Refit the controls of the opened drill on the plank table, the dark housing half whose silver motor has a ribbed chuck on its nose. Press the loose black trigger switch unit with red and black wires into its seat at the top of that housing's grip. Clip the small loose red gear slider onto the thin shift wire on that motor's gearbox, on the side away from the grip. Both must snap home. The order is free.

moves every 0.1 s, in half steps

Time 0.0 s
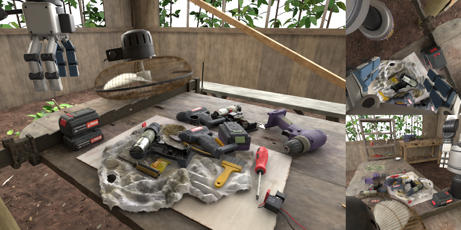C523 R434532367500600500486500599120e423394333

R500500500500500500460
R517504495500498500460
R544510491502492499460
R580520483503486501460
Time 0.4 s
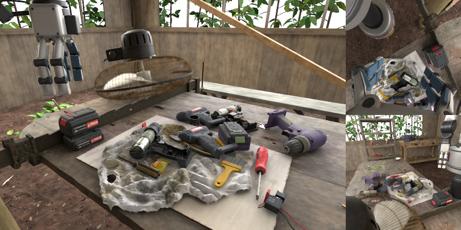C523 R439533366500600501483499598103e425394333

R609528476504482500460
R628530471504480499460
R634532468504478499460
R636532469503476497460
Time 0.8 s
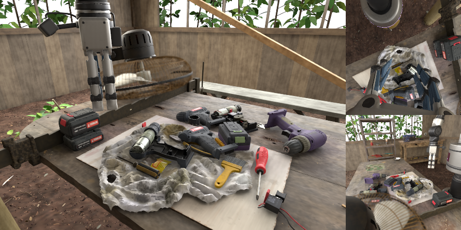C523 R462539362499600503469497595065e441399331

R634534470503478497460
R634532470504478494467
R634532470504478494500
R636532469504476494500
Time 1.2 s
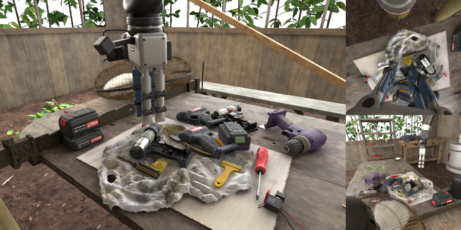C523 R488545356501600506455495589029e457407327

R636534469502476495500
R633534471501478493500
R633536471501478493500
R634538470503478492500
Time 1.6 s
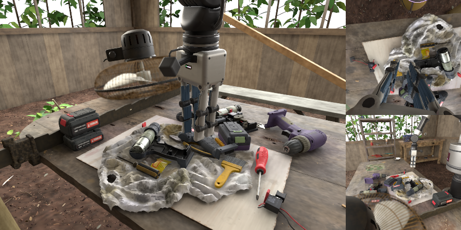C523 R513552351502600508442495581028e471418321

R634538470503476492500
R633542471503476490500
R631546472501476491500
R627556473501476491500
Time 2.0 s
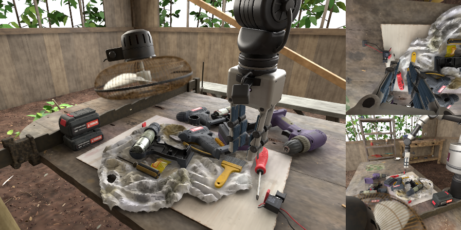C523 R539560345505599510430497571028e482435315

R623564475501476491500
R605564478501478493500
R580556483501482493500
R550536491
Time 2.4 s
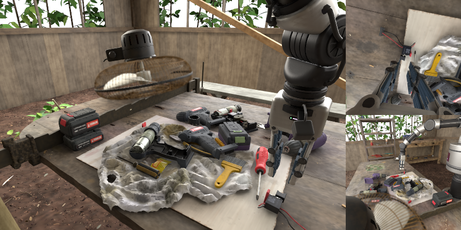C523 R557571341507599511421499561028e489459310

R523518497500496496500
hold
hold
hold
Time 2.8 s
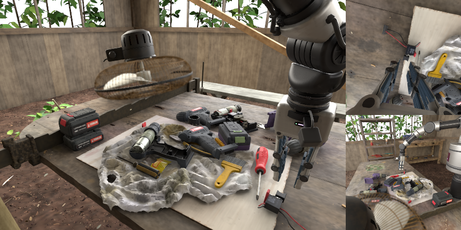C523 R559572341508599512420500560028e489464309

hold
R500502500
R501512502503500503500
R500522504507500506500
R500532504507500508500
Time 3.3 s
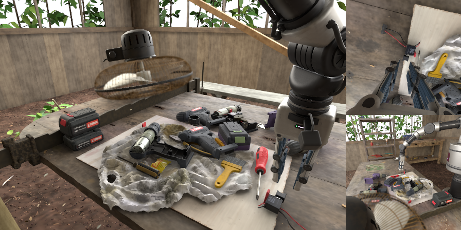C523 R559574341506599513420497560028e489467308

R499532503
R498532501503502503500
R498530501
R500526500
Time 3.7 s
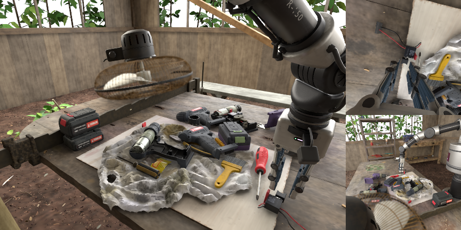C523 R558580342504599516421493561028e488477307

R501518502
R500510500
R500504500
hold
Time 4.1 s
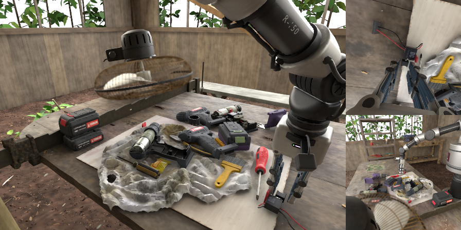C523 R558583342504599516421493561028e488481307

hold
hold
R500500500500500500472
hold
hold
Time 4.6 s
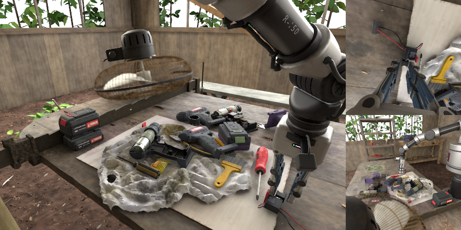C523 R558583342504599516421493561021e488481307

hold
hold
hold
hold
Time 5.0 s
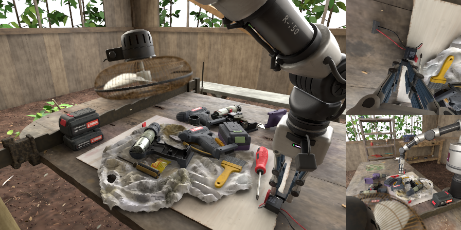C523 R558583342504599516421493561018e488481307

hold
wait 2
R497474503
R492446507
R478412522500496500500
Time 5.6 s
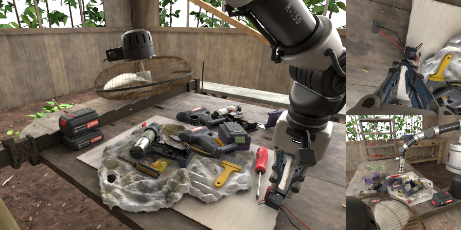C523 R558578342505599516421494561018e489473308

R458406534498494501500
R436418556497490499500
R418442569496486500500
R406468578496484500500
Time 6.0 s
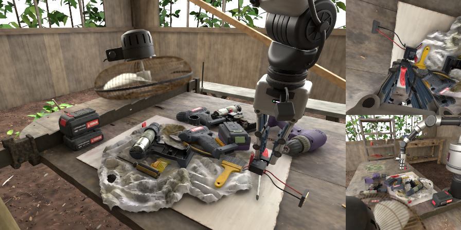C523 R547563351505599515417495556018e486449314

R403480582497482499500
R402488584497482499500
R402492584497482499500
R404498583497482499500
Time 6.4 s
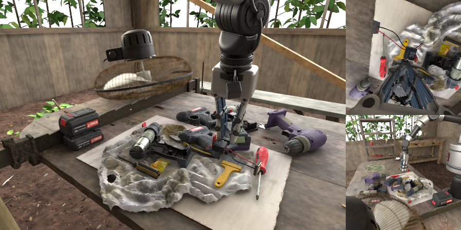C523 R529560367504599513411498546018e478439325

R404500583499482496500
R404502583499482496500
R402504584499482496500
R402508584499482498500
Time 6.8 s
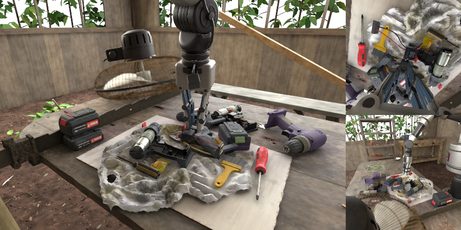C523 R510561383506599513407501535018e467436336

R403514582499484498500
R407530580499484498500
R418546569499486498500
R442552549499490498500
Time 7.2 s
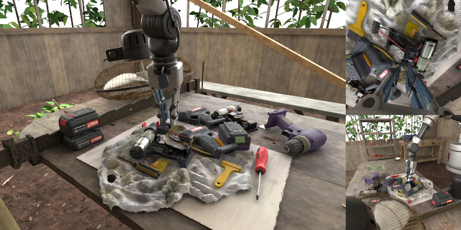C523 R492566397506599512403503526018e457439347

R468544528502494499500
R489526511
hold
hold
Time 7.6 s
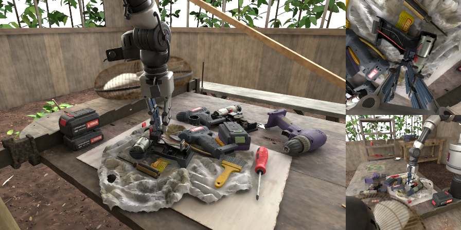C523 R488572401506599513403503523018e455445349

R500498500
hold
R502502499499500498500
R503506501499500496500
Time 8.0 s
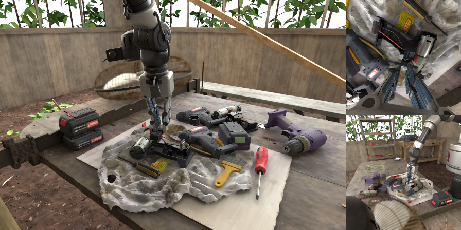C523 R488572401506599513403503523018e455445349

R504510500500500496500
R503512501
R502512499
R500510500
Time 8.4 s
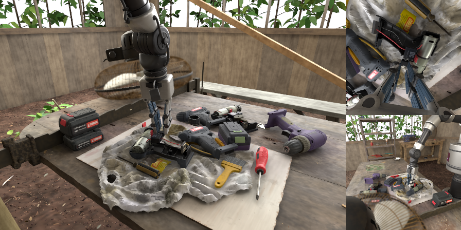C523 R489574401508599514403505523018e455446350

R500510500
R500510500
R500512500
R500510500
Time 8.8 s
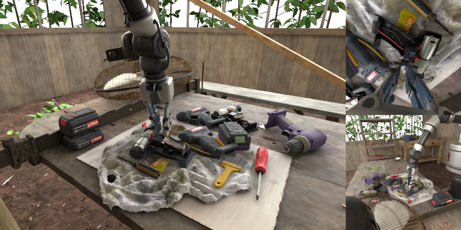C523 R489576401508599513403505523018e455448350

R500510500
R500510500
R502510499
R502508499
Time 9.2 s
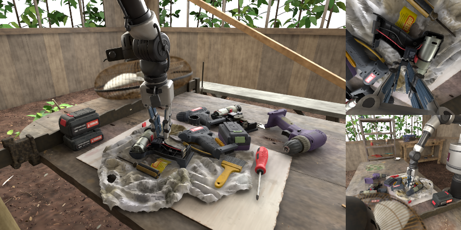C523 R489578401508599513403505523018e455450350

R502506499
R500506500499500498500
R500506500
R500506500
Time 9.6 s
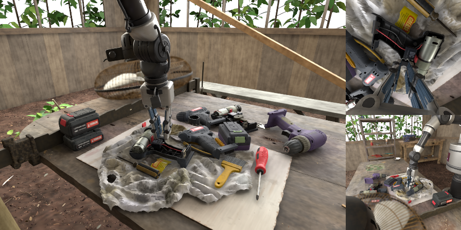C523 R489579401508599513403505523018e455451350

R500500500
hold
hold
R500500500500500500500
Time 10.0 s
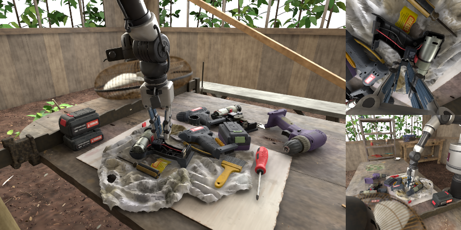C523 R489579401508599513403505523018e455451350

hold
hold
R500500500500500500510
R500500500500500500508
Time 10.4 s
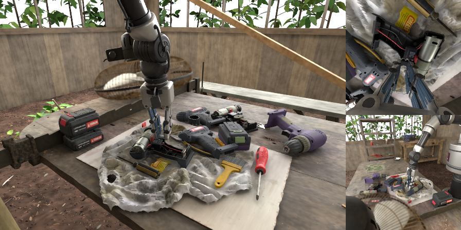C523 R489579401508599513403505523021e455451350

hold
hold
hold
hold
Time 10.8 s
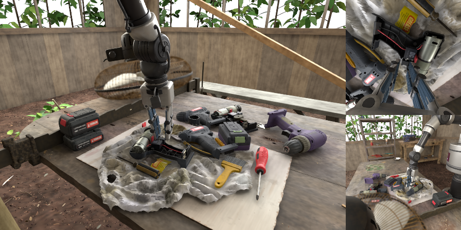C523 R489579401508599513403505523026e455451350

hold
R500486500
R498472501
R497460497
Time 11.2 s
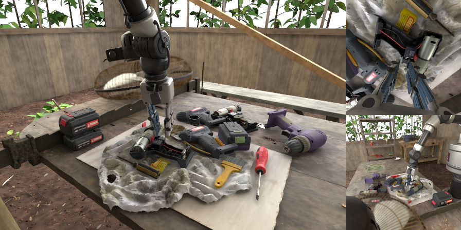C523 R489575401508599513403505523026e455449350

R494462491500500500474
R492472480503500501500
R488486470
R489506466
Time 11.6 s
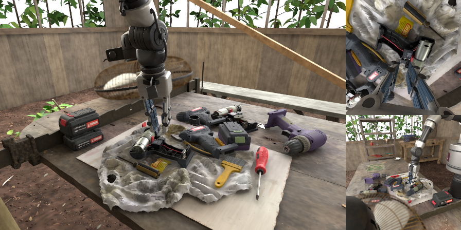C523 R487571397508599514403504523023e455441349

R492518473501498502500
R495524483
R499522492501500502500
R499514498
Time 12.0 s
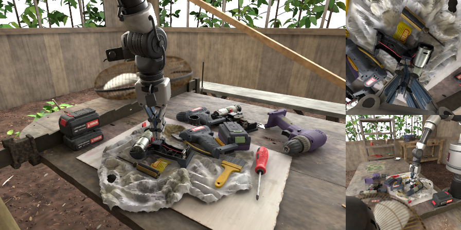C523 R486575394507599515403503523000e456442348

hold
hold
hold
hold
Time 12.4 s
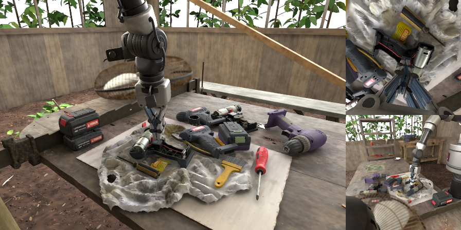C523 R486575394507599515403503523000e456443348

hold
R500502500
R500504500
R500508500
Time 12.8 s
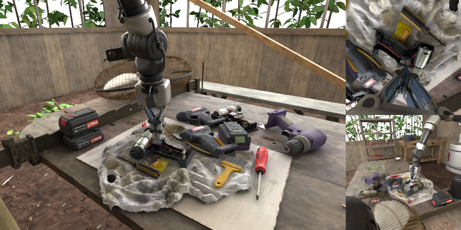C523 R486576394507599515403503523000e457443348

R500508500
R499510498
R499510498
R499512498
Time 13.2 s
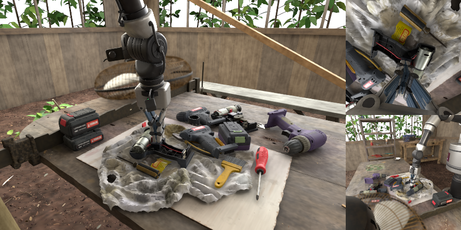C523 R486578394507599515403503523000e457444348

R500510500
R500510500
R499512498
R499518498
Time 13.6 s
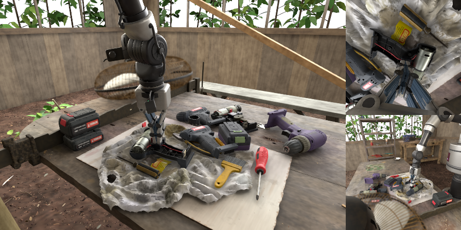C523 R486579394507599515403503523000e457446349

R499518496
R499516498
R499522496
R501502502
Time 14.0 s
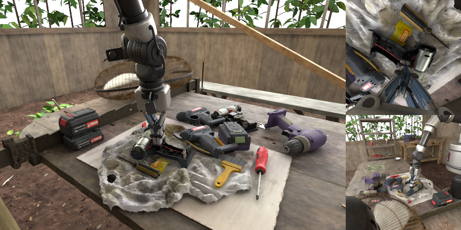C523 R486579394507599515403504523000e457446349

R500500500
hold
hold
hold
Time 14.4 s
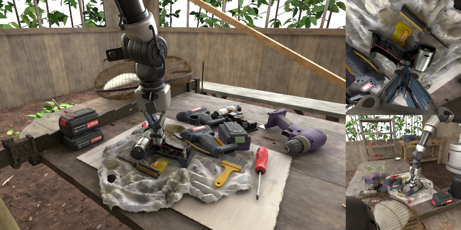C523 R486579393507599515403503523000e457446349

hold
hold
R498492501
R498482501
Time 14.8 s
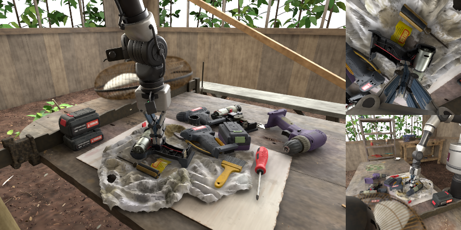C523 R486579393507599515403503523000e457446349

R498470501
R500466500
R500478500
R501490502
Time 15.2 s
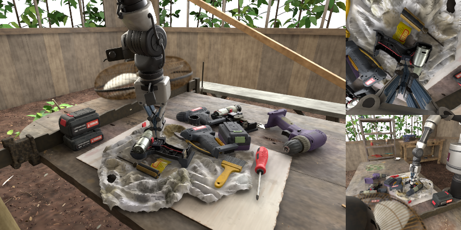C523 R486573394507599515403503523000e456441348

hold
hold
hold
hold
R502500506500500500526
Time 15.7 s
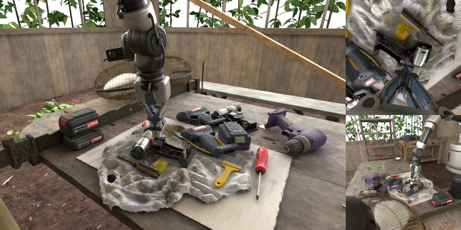C523 R486573394507599515403503523000e456441348

R504500511498498501500
R507498519
R510498524496498500500
R511498528
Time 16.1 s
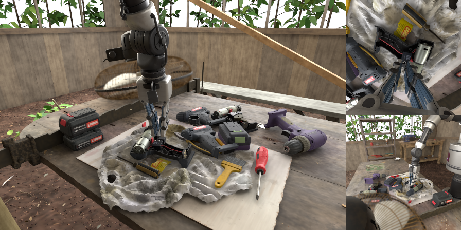C523 R487573397506599513402503522019e456443349

R511500528496498500500
R511500522
R509498516
R504498509
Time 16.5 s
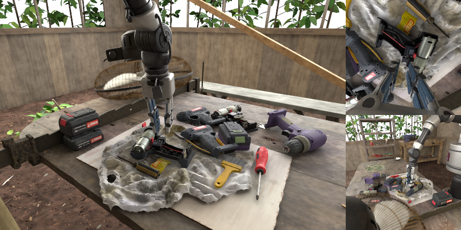C523 R489573401506599511402504521026e455447350

hold
hold
hold
R500506500
R500510500
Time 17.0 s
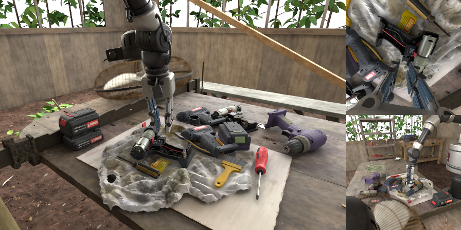C523 R489573402506599512402504521026e455447350

R500518500
R502520499
R502522499
R502522499
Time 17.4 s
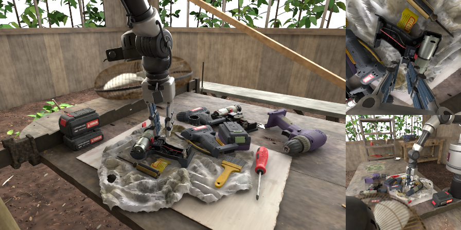C523 R489577401506599511402504521026e456450350

R500518500
R500514500
hold
hold
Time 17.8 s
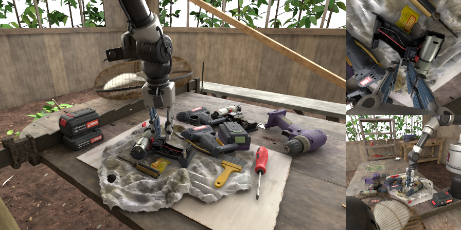C523 R489580401506599512402504521026e456453350

hold
hold
R500500500500500500474
hold
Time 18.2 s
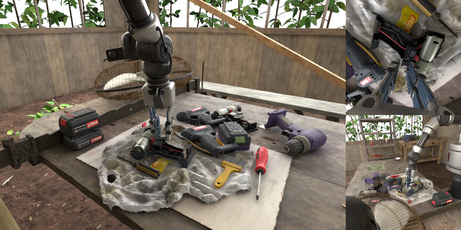C523 R489580401506599512402504521026e456453350

hold
hold
hold
hold
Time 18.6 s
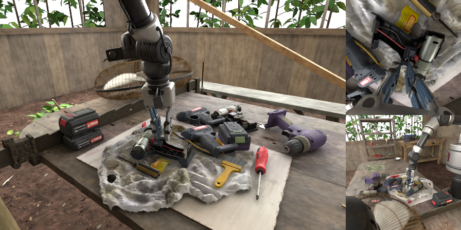C523 R489580401506599512402504521018e456453350

hold
hold
R500496500497500499500
R502490499496500500500
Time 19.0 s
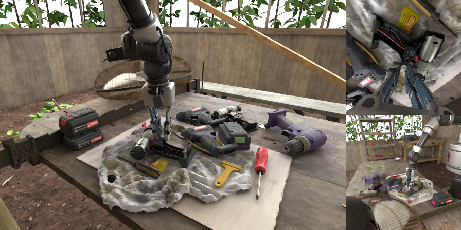C523 R489579401506599511402504521018e456453350

R501482502494500500500
R500476500
R498474501
R498474501
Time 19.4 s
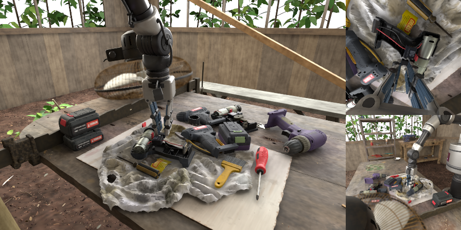C523 R489575401506599509402504521018e455450350

R498478501
R498484501498500501500
R500492500
hold
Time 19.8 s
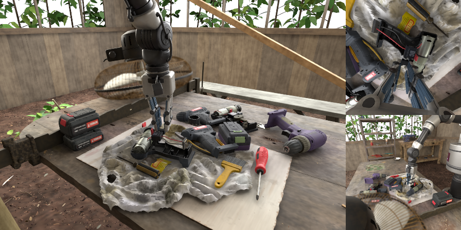C523 R489572402506600508402504521018e455448350

hold
hold
R500504500501498504500
R500508500502498506500
R501514502503498507500
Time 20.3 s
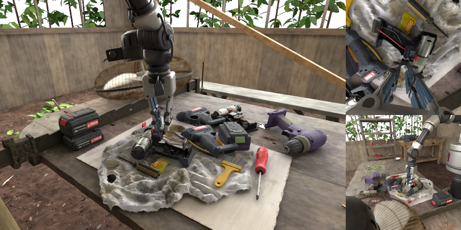C523 R489573402504600509402502520018e455448350

R503516501504498505500
R502516499
R502512499
R500506500
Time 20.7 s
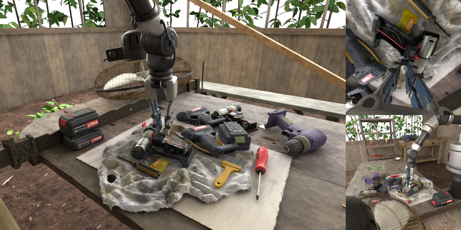C523 R490576402502599510402500519018e457451350

hold
hold
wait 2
R498502501
R498506501498498501500
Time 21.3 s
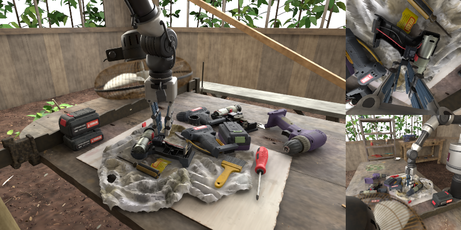C523 R489576402502599510402500519018e457451350

R498508501
R500508500
R500508500
R500506500
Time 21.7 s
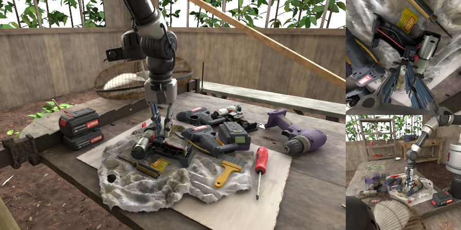C523 R489578402501600510402500518018e457453350

R500506500
R500504500
R500506500
R500506500502500499500
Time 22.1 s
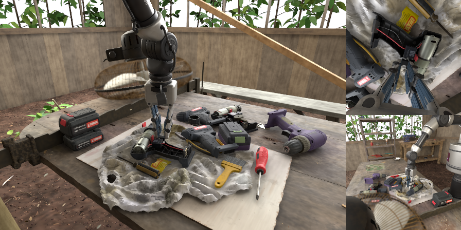C523 R489578402501600509402499518018e457454350

R500506500
R502506499
R502506499
R500500500500500500500
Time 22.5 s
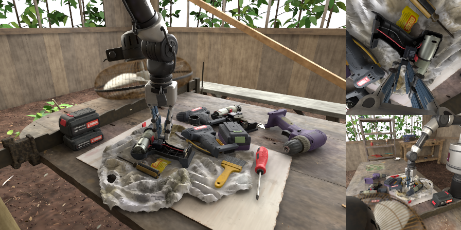C523 R489579402501600510402499518018e457455350

hold
hold
hold
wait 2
R500500500500500500510
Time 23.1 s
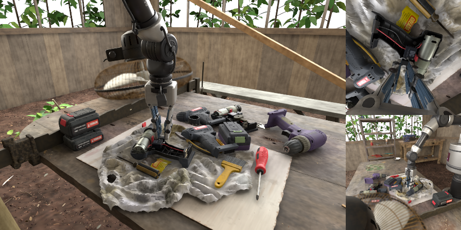C523 R489579402501600510402499518018e457455350

R500500500502500499508
hold
hold
hold
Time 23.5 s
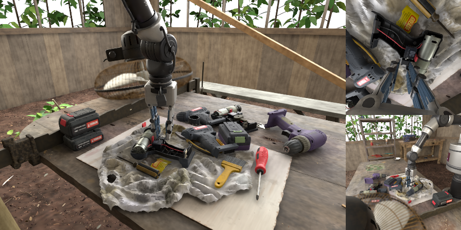C523 R489579402502599510402500518026e457454350

hold
hold
hold
hold
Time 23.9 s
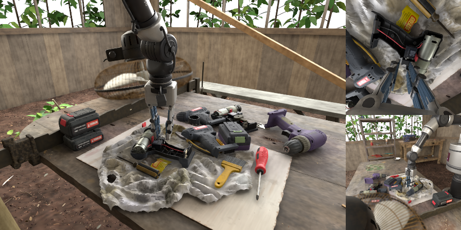C523 R489579402501599510402500518026e457454350

hold
hold
hold
hold
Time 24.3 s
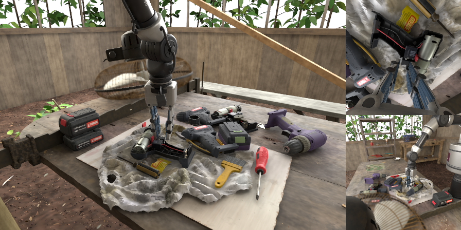C523 R489579402501599510402500518026e457454350

hold
hold
hold
hold
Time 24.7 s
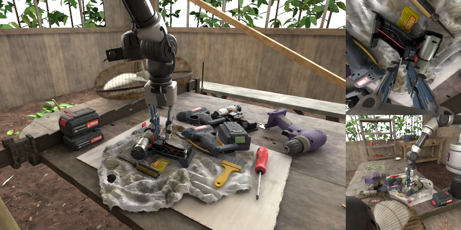C523 R489579402501599510402500518026e457454350

hold
hold
hold
hold
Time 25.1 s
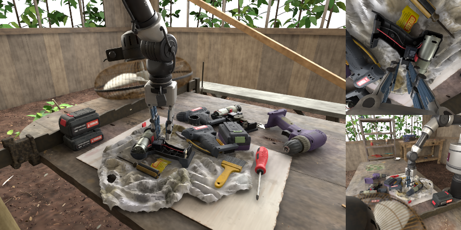C523 R489579402501599510402500518026e457454350

hold
hold
hold
hold
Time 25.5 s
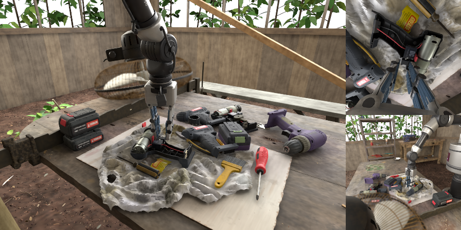C523 R489579402501599510402500518026e457454350

hold
hold
hold
hold
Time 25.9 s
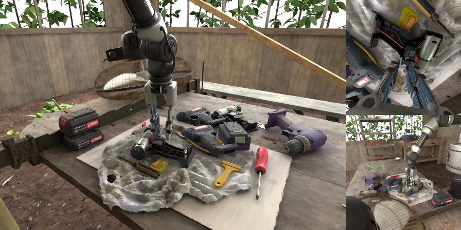C523 R489579402501599510402500518026e457454350

hold
hold
hold
hold
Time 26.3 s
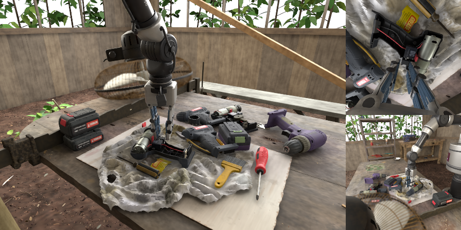C523 R489579402501599510402500518026e457454350

hold
hold
hold
hold
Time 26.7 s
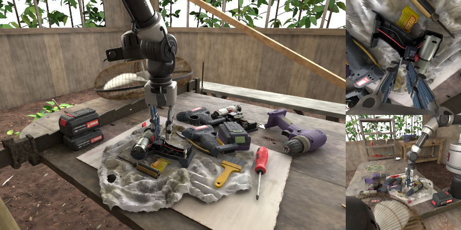C523 R489579402501599510402500518026e457454350

hold
hold
hold
hold
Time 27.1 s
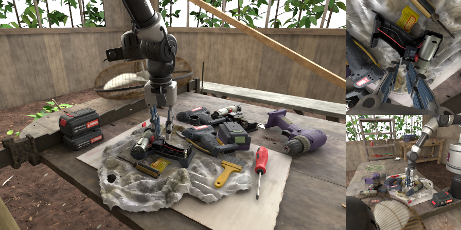C523 R489579402501599510402500518026e457454350

hold
hold
hold
hold
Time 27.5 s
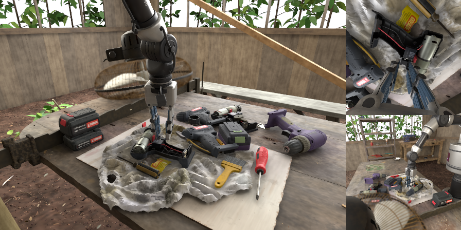C523 R489579402501599510402500518026e457454350

hold
R500488500
R500476500
R500464500498502501500
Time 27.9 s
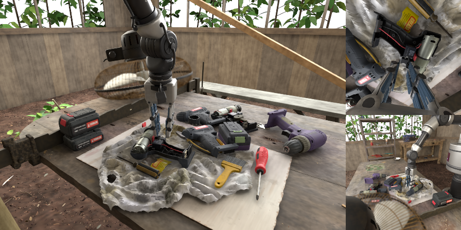C523 R489576402502599510402500518026e457452350

R498466494496502501474
R494472485494502500500
R492482475491500499500
R489494468488502498500
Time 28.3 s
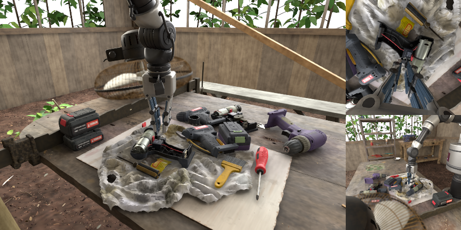C523 R488571399502600506402500519012e456447349

R489502468488502498500
R490514470488502498500
R493522477
R497526486496500500500
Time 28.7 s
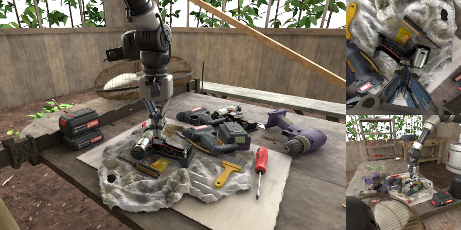C523 R487574393503600500402503520000e455446350

R500522494
hold
hold
R500500500
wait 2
R500502500
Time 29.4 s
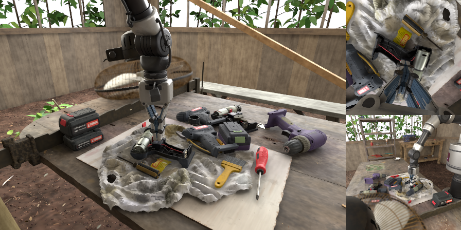C523 R487576393503600500402503520000e456449350

R500504500
R500506500
R500508500
R500508500
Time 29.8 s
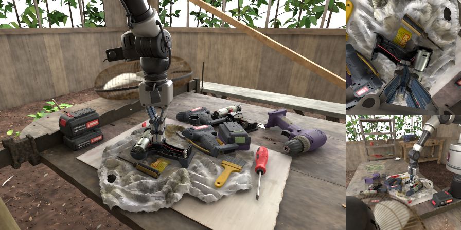C523 R487577393503600500402503520000e456450350

R500510500
R500512500
R500512500
R500512500
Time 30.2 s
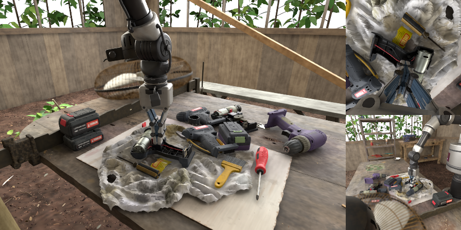C523 R487579393503600500402503520000e456451350

R499512498
R499512498
R499516496
R499522496
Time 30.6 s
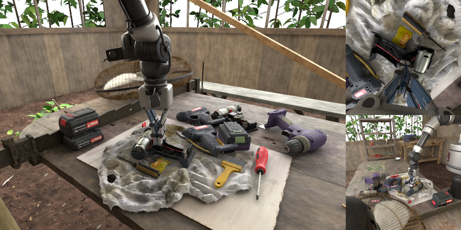C523 R487580393503600500402503520000e456452350

R499526496
R500502500
hold
hold
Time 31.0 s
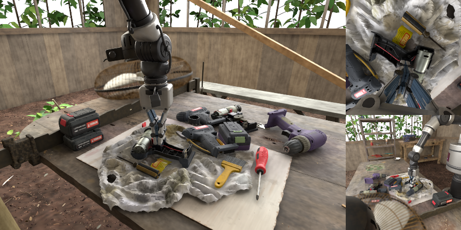C523 R487580393503600500402503520000e456452350

R499502498
hold
hold
R499492498
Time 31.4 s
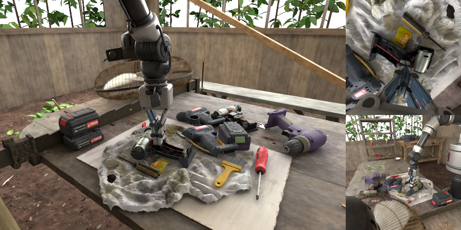C523 R487580393503600500402503520000e456452350

R499482498
R500470500
R500466500
R500476500
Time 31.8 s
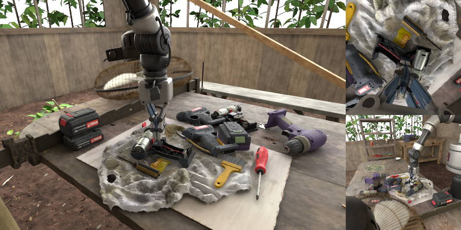C523 R487575393503600500402503520000e456448350

hold
hold
hold
hold
R500500506502500499526
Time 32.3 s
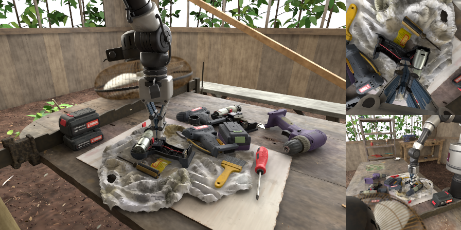C523 R487574393503600500402503520000e455447350

R503500514
R506498521506500498500
R508498527508500499500
R510496530508500499500
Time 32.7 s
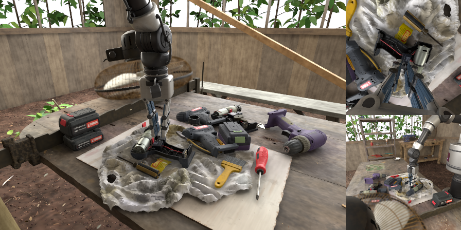C523 R488574396504600503402503520021e455447350

R509496529508498499500
R508496525506498500500
R505498517506500500500
R504500511
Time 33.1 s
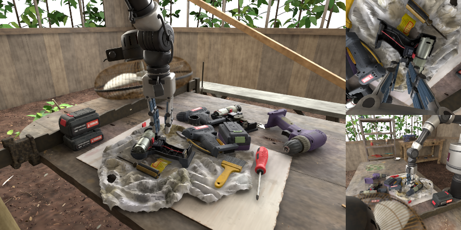C523 R489573401504600507402502520026e455449350

hold
hold
hold
R500504500
R502510499
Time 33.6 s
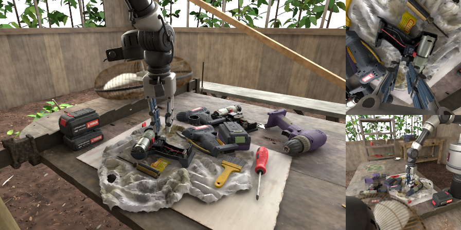C523 R489573402504600508402502520026e455449350

R502518499500502500500
R504522499
R503522501
R502522499
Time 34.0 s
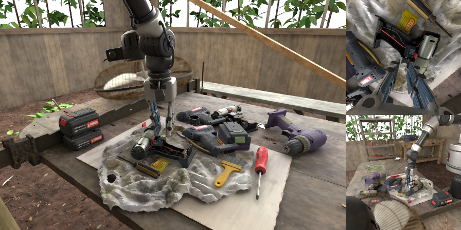C523 R490577402504600508402502521026e456453350

R500518500
R502512499
R500508500
hold
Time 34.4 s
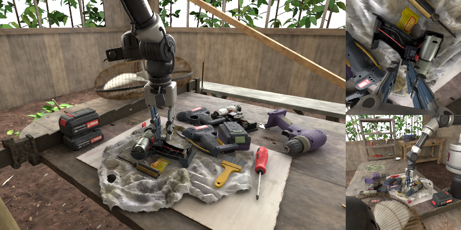C523 R490580401504600508402502521026e456455350

hold
R500500500500500500474
hold
hold
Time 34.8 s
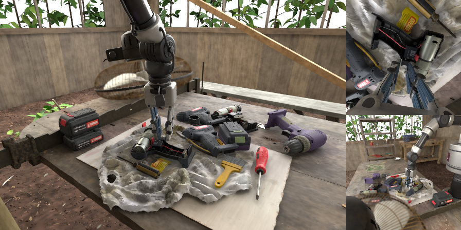C523 R490580402504600508402502521020e456455350

hold
hold
hold
hold
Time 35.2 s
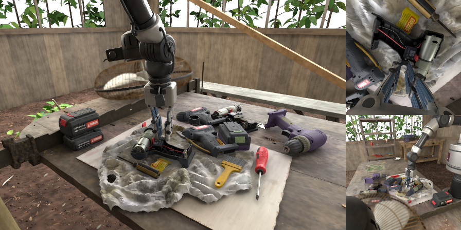C523 R490580402504600508402502521018e456455350

hold
R500498500
R501494502
R501486502498500501500
R499480503497498499500
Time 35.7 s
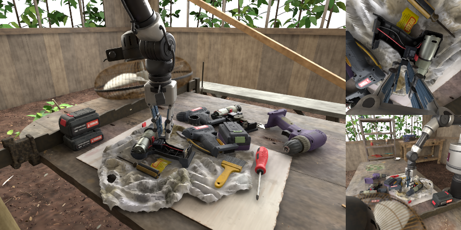C523 R490578402504600507402502521018e456455350

R499476503497498499500
R498478501
R501480502
R500486500498500501500
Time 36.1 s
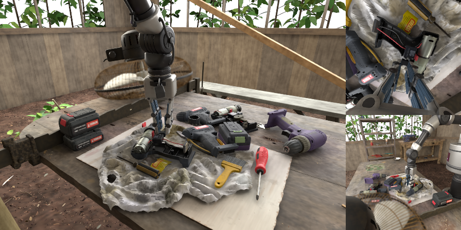C523 R490574402504600507402503520018e455451351

R500492500
hold
hold
R498502501
R498506501503498501500
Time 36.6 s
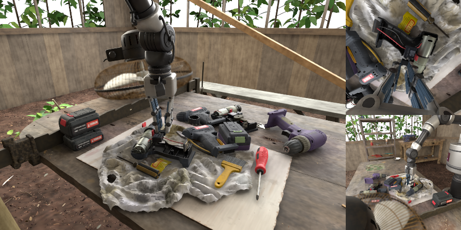C523 R490574402504600506402503520018e455451351

R498510501503498503500
R500510500503498503500
R502510499
R500508500
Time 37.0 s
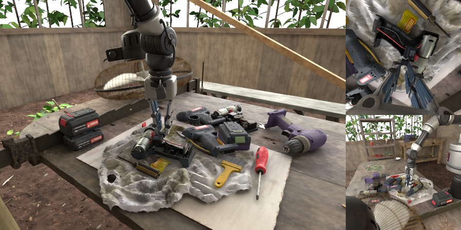C523 R490575402502600508402501519018e456452350

hold
hold
hold
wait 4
R502502499
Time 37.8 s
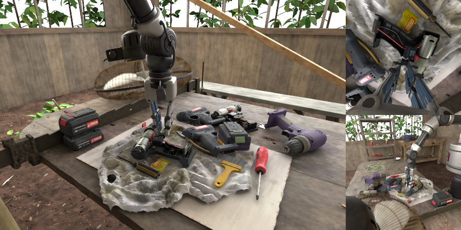C523 R489576402503600508402501519018e456453350

R502504499
R502508499
R500510500
R500508500
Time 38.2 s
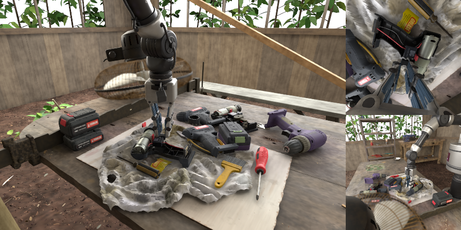C523 R490577402502600507402501519018e456454350

R500506500
R500504500502500499500
R500506500
hold
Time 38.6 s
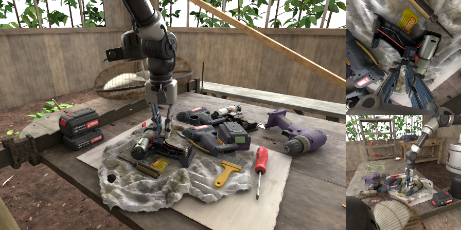C523 R490578402502600507402501519018e456455350

R500504500
R500504500
hold
R501504502
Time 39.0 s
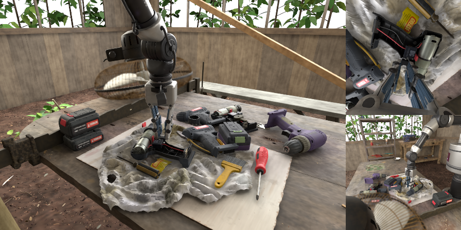C523 R490579402502600507402501519018e456455350

R501504502
hold
hold
R500500500
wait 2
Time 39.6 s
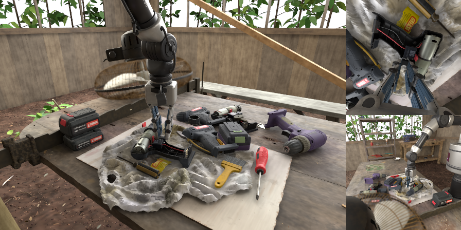C523 R490579402502600508402501519018e456456350

hold
hold
hold
hold
hold
hold
hold
hold
hold
R500498500
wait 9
R500502500
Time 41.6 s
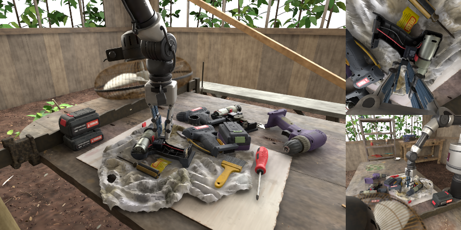C523 R490579402502600508402501519018e456455350

hold
R500502500500500500510
R501500502500500500508
hold
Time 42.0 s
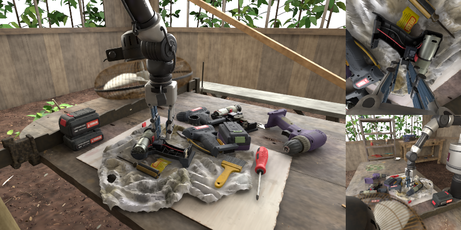C523 R490579402502600508402501519026e456456350

hold
hold
hold
hold
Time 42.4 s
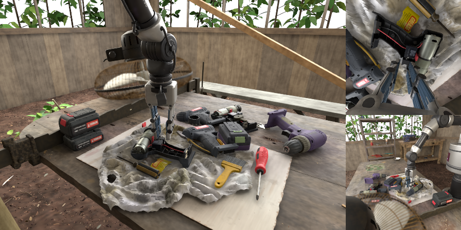C523 R490579402502600508402501519026e456456350

R500484500
R499466498500502500540
R503454492500508500540
R507460480498514501540
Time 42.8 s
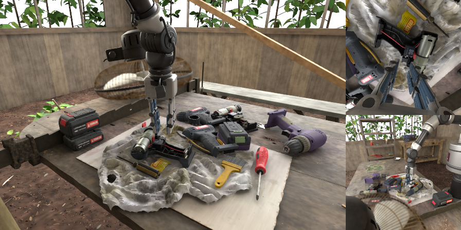C523 R490573401503600508402501522035e456451350

R515474468494522500540
R520488458491528499540
R522498452490532497540
R522506452493534499500
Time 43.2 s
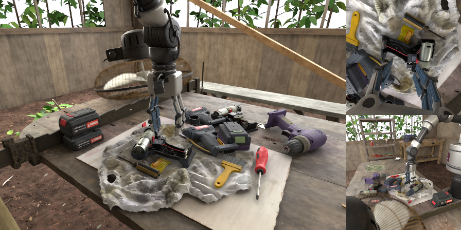C523 R494571393504600502408503539069e458446348

R522514457493530499500
R518522463493526499500
R511528474495516498500
R506526487497508499500
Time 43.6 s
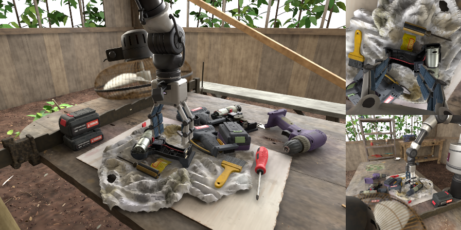C523 R497575387505600498415506553087e460448346

R501516497
hold
hold
R501500502
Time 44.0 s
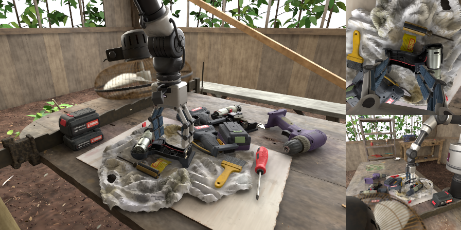C523 R497576387505600498415506553087e461450346

hold
hold
hold
hold
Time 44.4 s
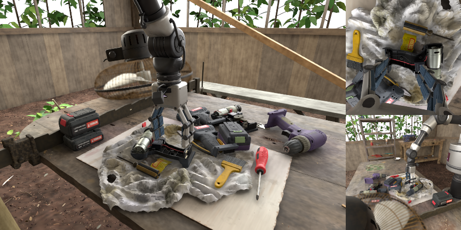C523 R497576387505600498415506553087e461450347

hold
hold
hold
hold
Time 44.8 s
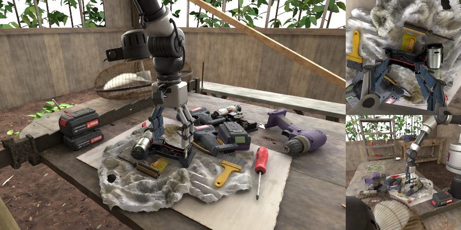C523 R497576387505600498415506553087e461450347

hold
hold
hold
R499504498
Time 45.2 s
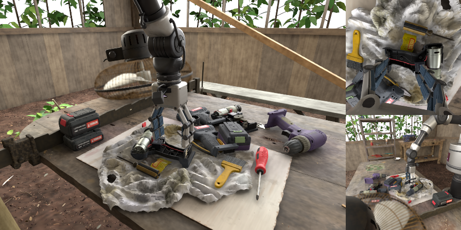C523 R497576387505600498415506553087e461450347

R499508498
R499510498
R500506500
R500504500
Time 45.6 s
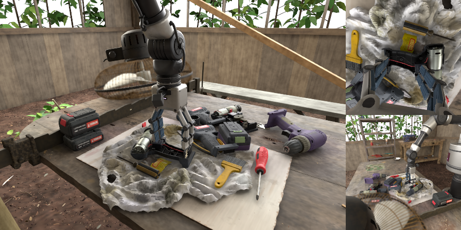C523 R497578387505600498415506553087e461451347

R500506500
R500506500
R500506500
R500506500
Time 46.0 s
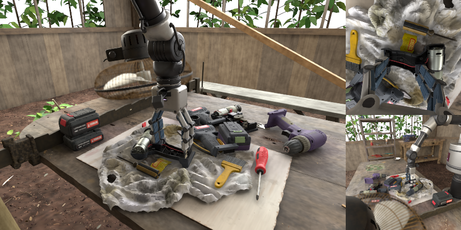C523 R497579387505600498415506553087e461452347

R500506500
R502506499
R500502500
hold
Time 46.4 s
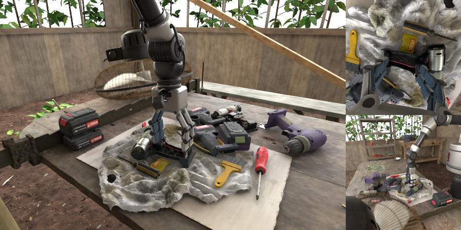C523 R497579387505600498415506553087e461452347

hold
R500502500
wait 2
R500504500
R500506500
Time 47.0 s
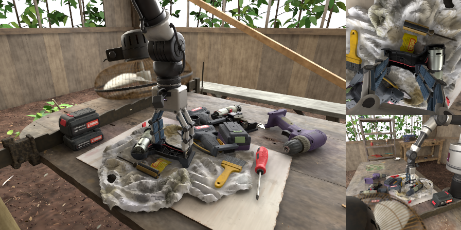C523 R497579387505600498415506553087e461452347

R500508500
R500512500
R500512500
R500514500
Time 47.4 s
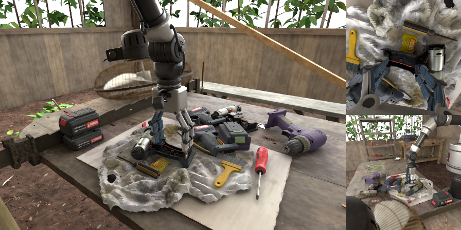C523 R497580387505600498415505553088e461453347

R500516500
R500518500
R499520498
R500502500
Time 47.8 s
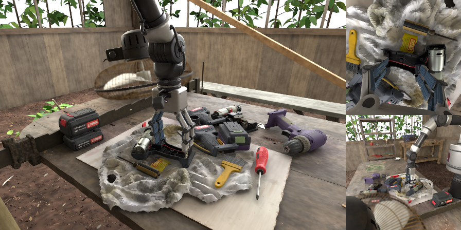C523 R497580387505600497415506553089e461454347

R500500500500500500497
hold
R500504500
R500504500
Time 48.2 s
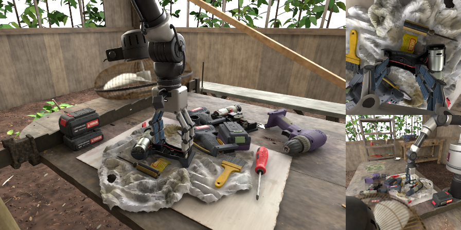C523 R497579387505600497415506553087e461453347

hold
R500496500502500499500
R499476498502498499500
R499454503502484499500
R494438511502458499500
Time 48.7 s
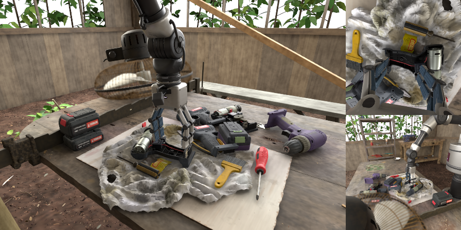C523 R497576387506600498414506550086e460449346

R484446526502434499500
R472464543502422499500
R461484559499418498500
R453492572501418497500
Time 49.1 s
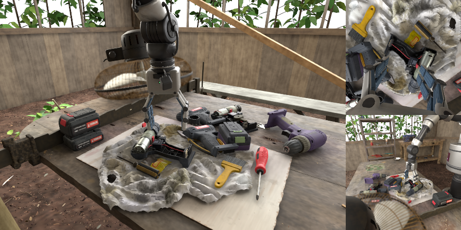C523 R492568394506600502400506505086e456442348

R449498576501418497460
R448500581501418497460
R446502582500418496460
R446504582502418495460
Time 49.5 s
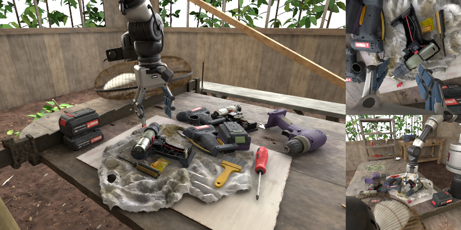C523 R482567409506600505412508453077e449447354

R445506582502416495462
R446512582502418495500
R447522583504422494500
R449540578504430494500
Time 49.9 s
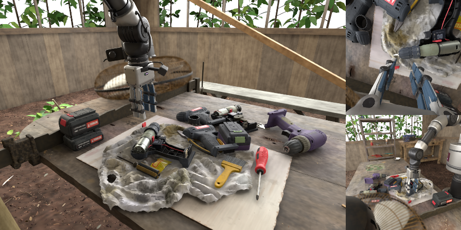C523 R472570425506599510450512414041e442456358

R458550566502442495500
R470552544501462497500
R485538523502482499500
R495520509
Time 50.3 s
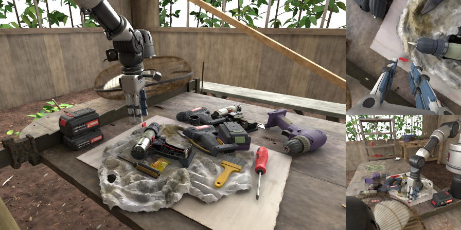C523 R465578434505599512476513404039e437474359

R500506504
hold
hold
R501510504502500499500
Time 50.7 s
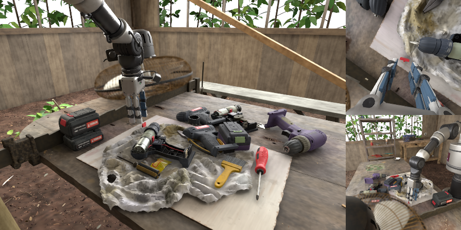C523 R465579434505599513476513404039e437475359

R500518506504498499500
R500526504
R500524504
R499522503
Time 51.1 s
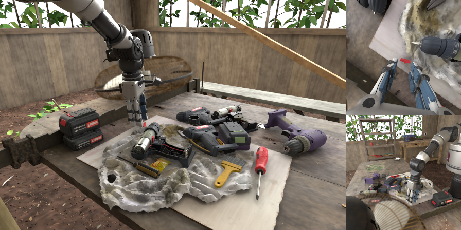C523 R465583435505599514477515404039e436481358

R501516502
R500508500
hold
hold
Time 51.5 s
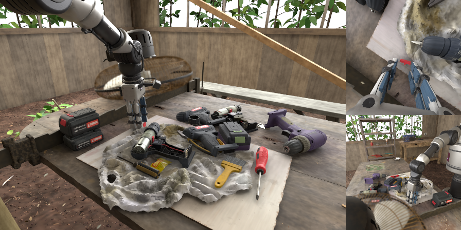C523 R465585435505599514477515404039e436485357

hold
hold
R500500500500500500461
hold
hold
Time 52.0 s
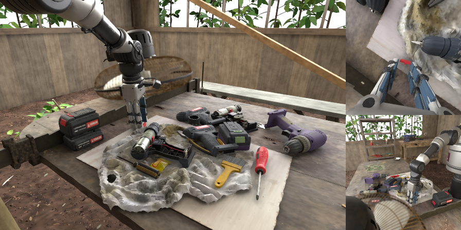C523 R465585435505599514477515404032e436485357

hold
hold
hold
hold
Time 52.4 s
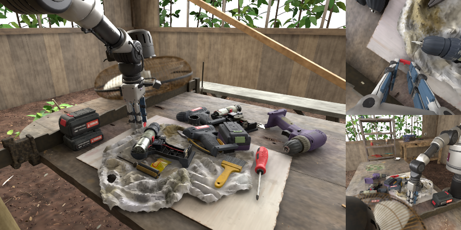C523 R465585435505599514477515404029e436485357

hold
R501482497
R501462493
R500442478
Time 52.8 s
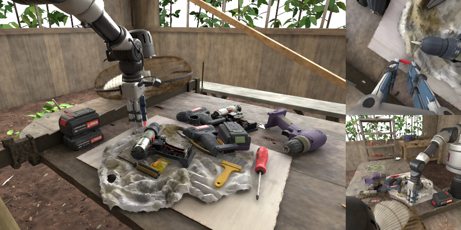C523 R465582435505599515477516404029e437478359

R498440458497498499500
R498450434
R499468416497496499500
R498488404497496499500
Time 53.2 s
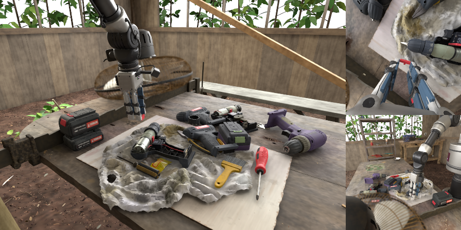C523 R465573424506599515479516404029e439453359

R498498402497496497500
R497506400
R496512405497498497500
R499518423497498499500
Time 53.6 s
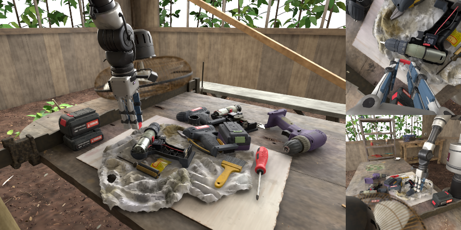C523 R465573406508599514481515403029e442441356

R499522449
R500518474
hold
hold
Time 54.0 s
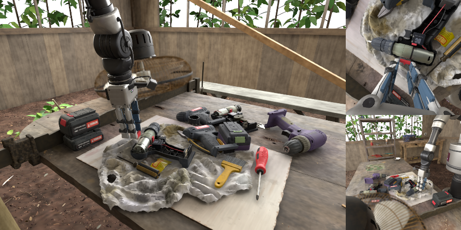C523 R465576399508599513482515403029e443440355

R500500500
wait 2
R500504500501500502500
R502506499503500503500
R503506497504502505500
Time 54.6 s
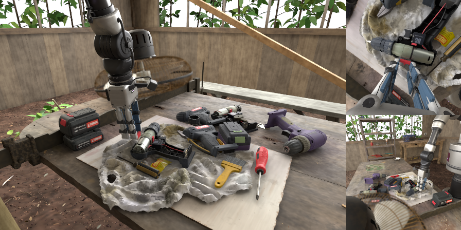C523 R465577399507599514481515403029e444441355

R503506497
R499508498
R498510501
R500508500
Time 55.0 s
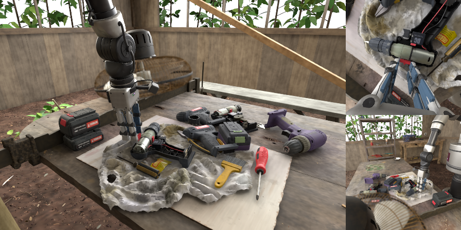C523 R465578399505599515480516403029e445442355

R500508500
R500508500
R500508500
R500506500
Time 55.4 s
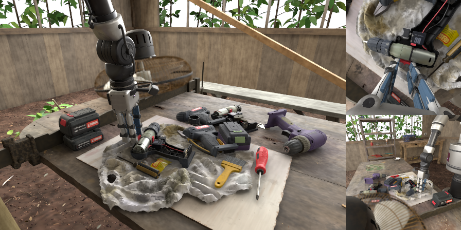C523 R465580399505599515480516403029e445443355

R500506500
R500506500
R500500500
hold
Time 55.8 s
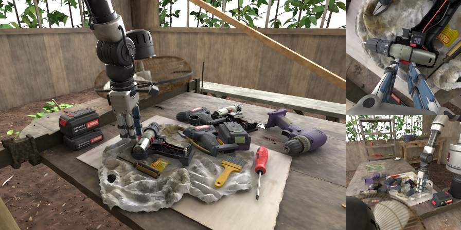C523 R465580399506599515480516403029e445444355

hold
hold
hold
hold
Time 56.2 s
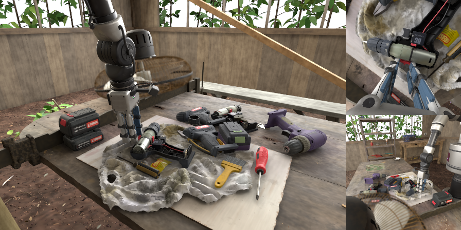C523 R465580399506599515480516403029e445444355

hold
hold
R500500500500500500510
R500500500500500500508
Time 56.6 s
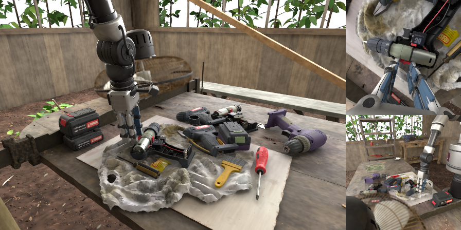C523 R465580399506599515480516403032e445444355

hold
hold
hold
hold
R500492500
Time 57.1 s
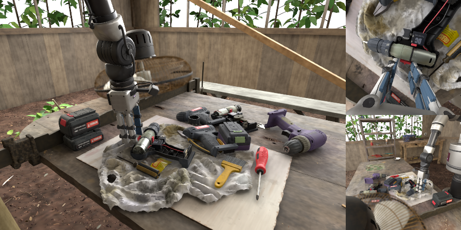C523 R465580399506599515480516403037e445443355

R500482500501502502500
R503468501501512502500
R504462499500528504518
R510468498497550508500
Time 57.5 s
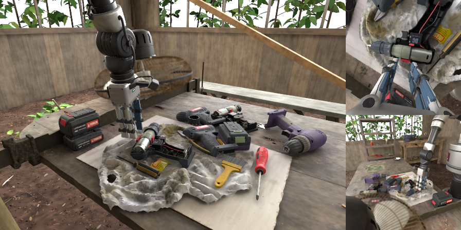C523 R466574398505599514469515406039e445439354

R513478495495568509500
R517490493495578509500
R515494494497578508500
R517498493497580508500
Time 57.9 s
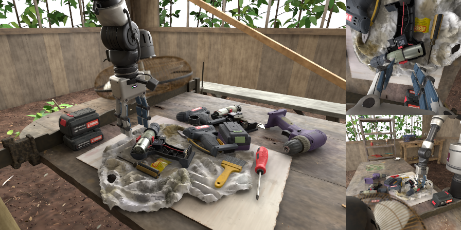C523 R469572397505599509427510432055e445438353

R519500493496580506500
R521502494495580504500
R522506491495580504500
R527510492494580502500
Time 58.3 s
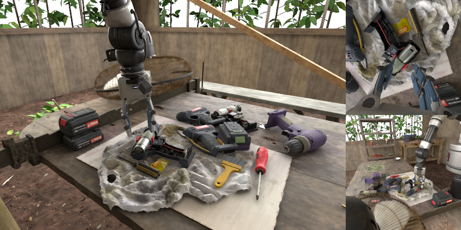C523 R473572396505600503403506478055e447440353

R530514488494578502500
R528514489496566500500
R522512491498548501500
R511508496498526501500
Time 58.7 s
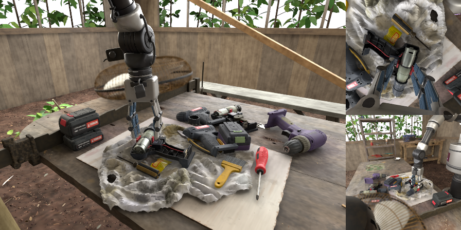C523 R478575394505600498402505518055e450444353

R504504499500510500500
R500500500
hold
R500500500500500500500
R500502500
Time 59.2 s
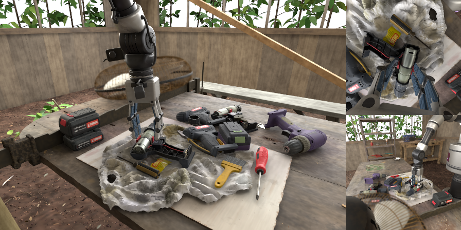C523 R478575394505600498402505520055e450445353

R500506500
R499508498
R499510498
R499510498499500498500
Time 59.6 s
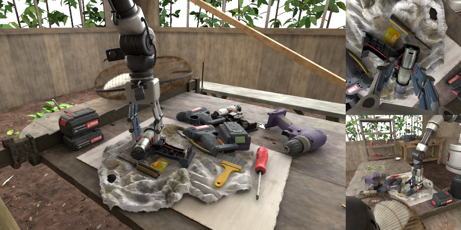C523 R478576394505600498402505520055e450446353

R499510498
R499510498
R499510498
R499510498
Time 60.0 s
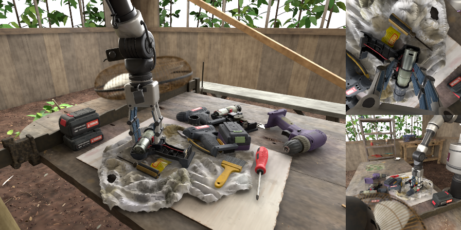C523 R478578393505600498402506520055e450448353

R499512498
R501514497
R500518496
R500522496
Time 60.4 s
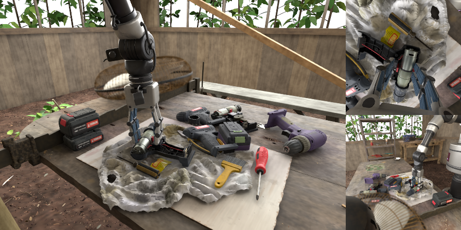C523 R477579393505600498402505519056e450448353

R499526496
R498528494
R498532494
R500502500
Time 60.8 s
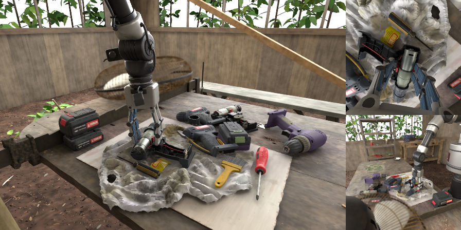C523 R477579393505600499402505519057e450448353

R500502500498500501500
hold
R502504499
hold
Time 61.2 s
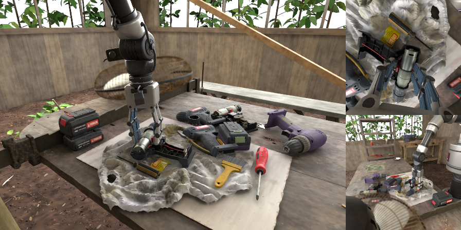C523 R477579393505600498402505519055e450448353

hold
R499492498
R499480498
R498464501
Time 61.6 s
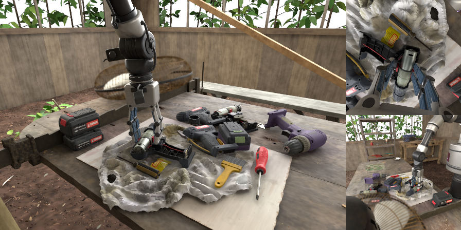C523 R478577393505600498402505519055e450446353

R498460501
R498470501
hold
R500498500
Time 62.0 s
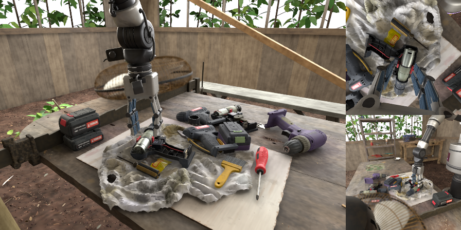C523 R477572393505600498402505519055e450441352

hold
hold
R500480500500500500535
R499458498
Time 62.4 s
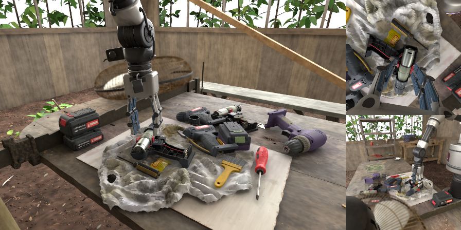C523 R477570393505600498402505519057e450441352

R494432491
R487422477
R477420464
R471426454
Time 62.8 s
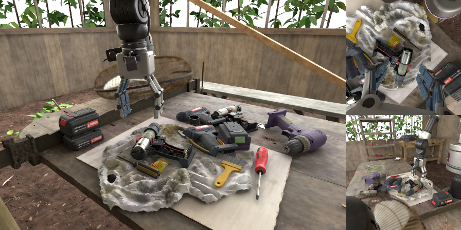C523 R474555388505600498402505519088e447427348

R471442455
R478458466
R488478481
hold
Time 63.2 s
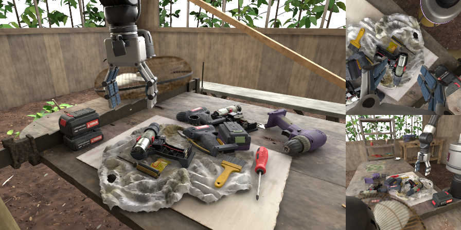C523 R471548383505600499402505519090e444416344

hold
hold
hold
hold
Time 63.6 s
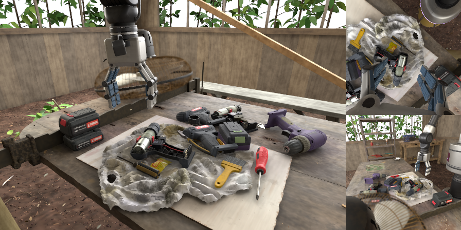C523 R471548383505600498402505519090e445416344

hold
hold
hold
hold
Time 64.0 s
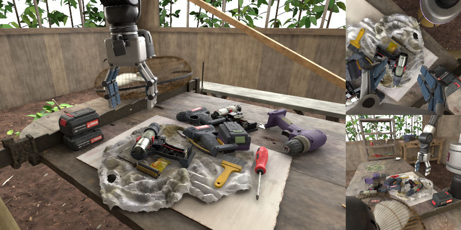C523 R471548383505600498402505519090e445416344

done
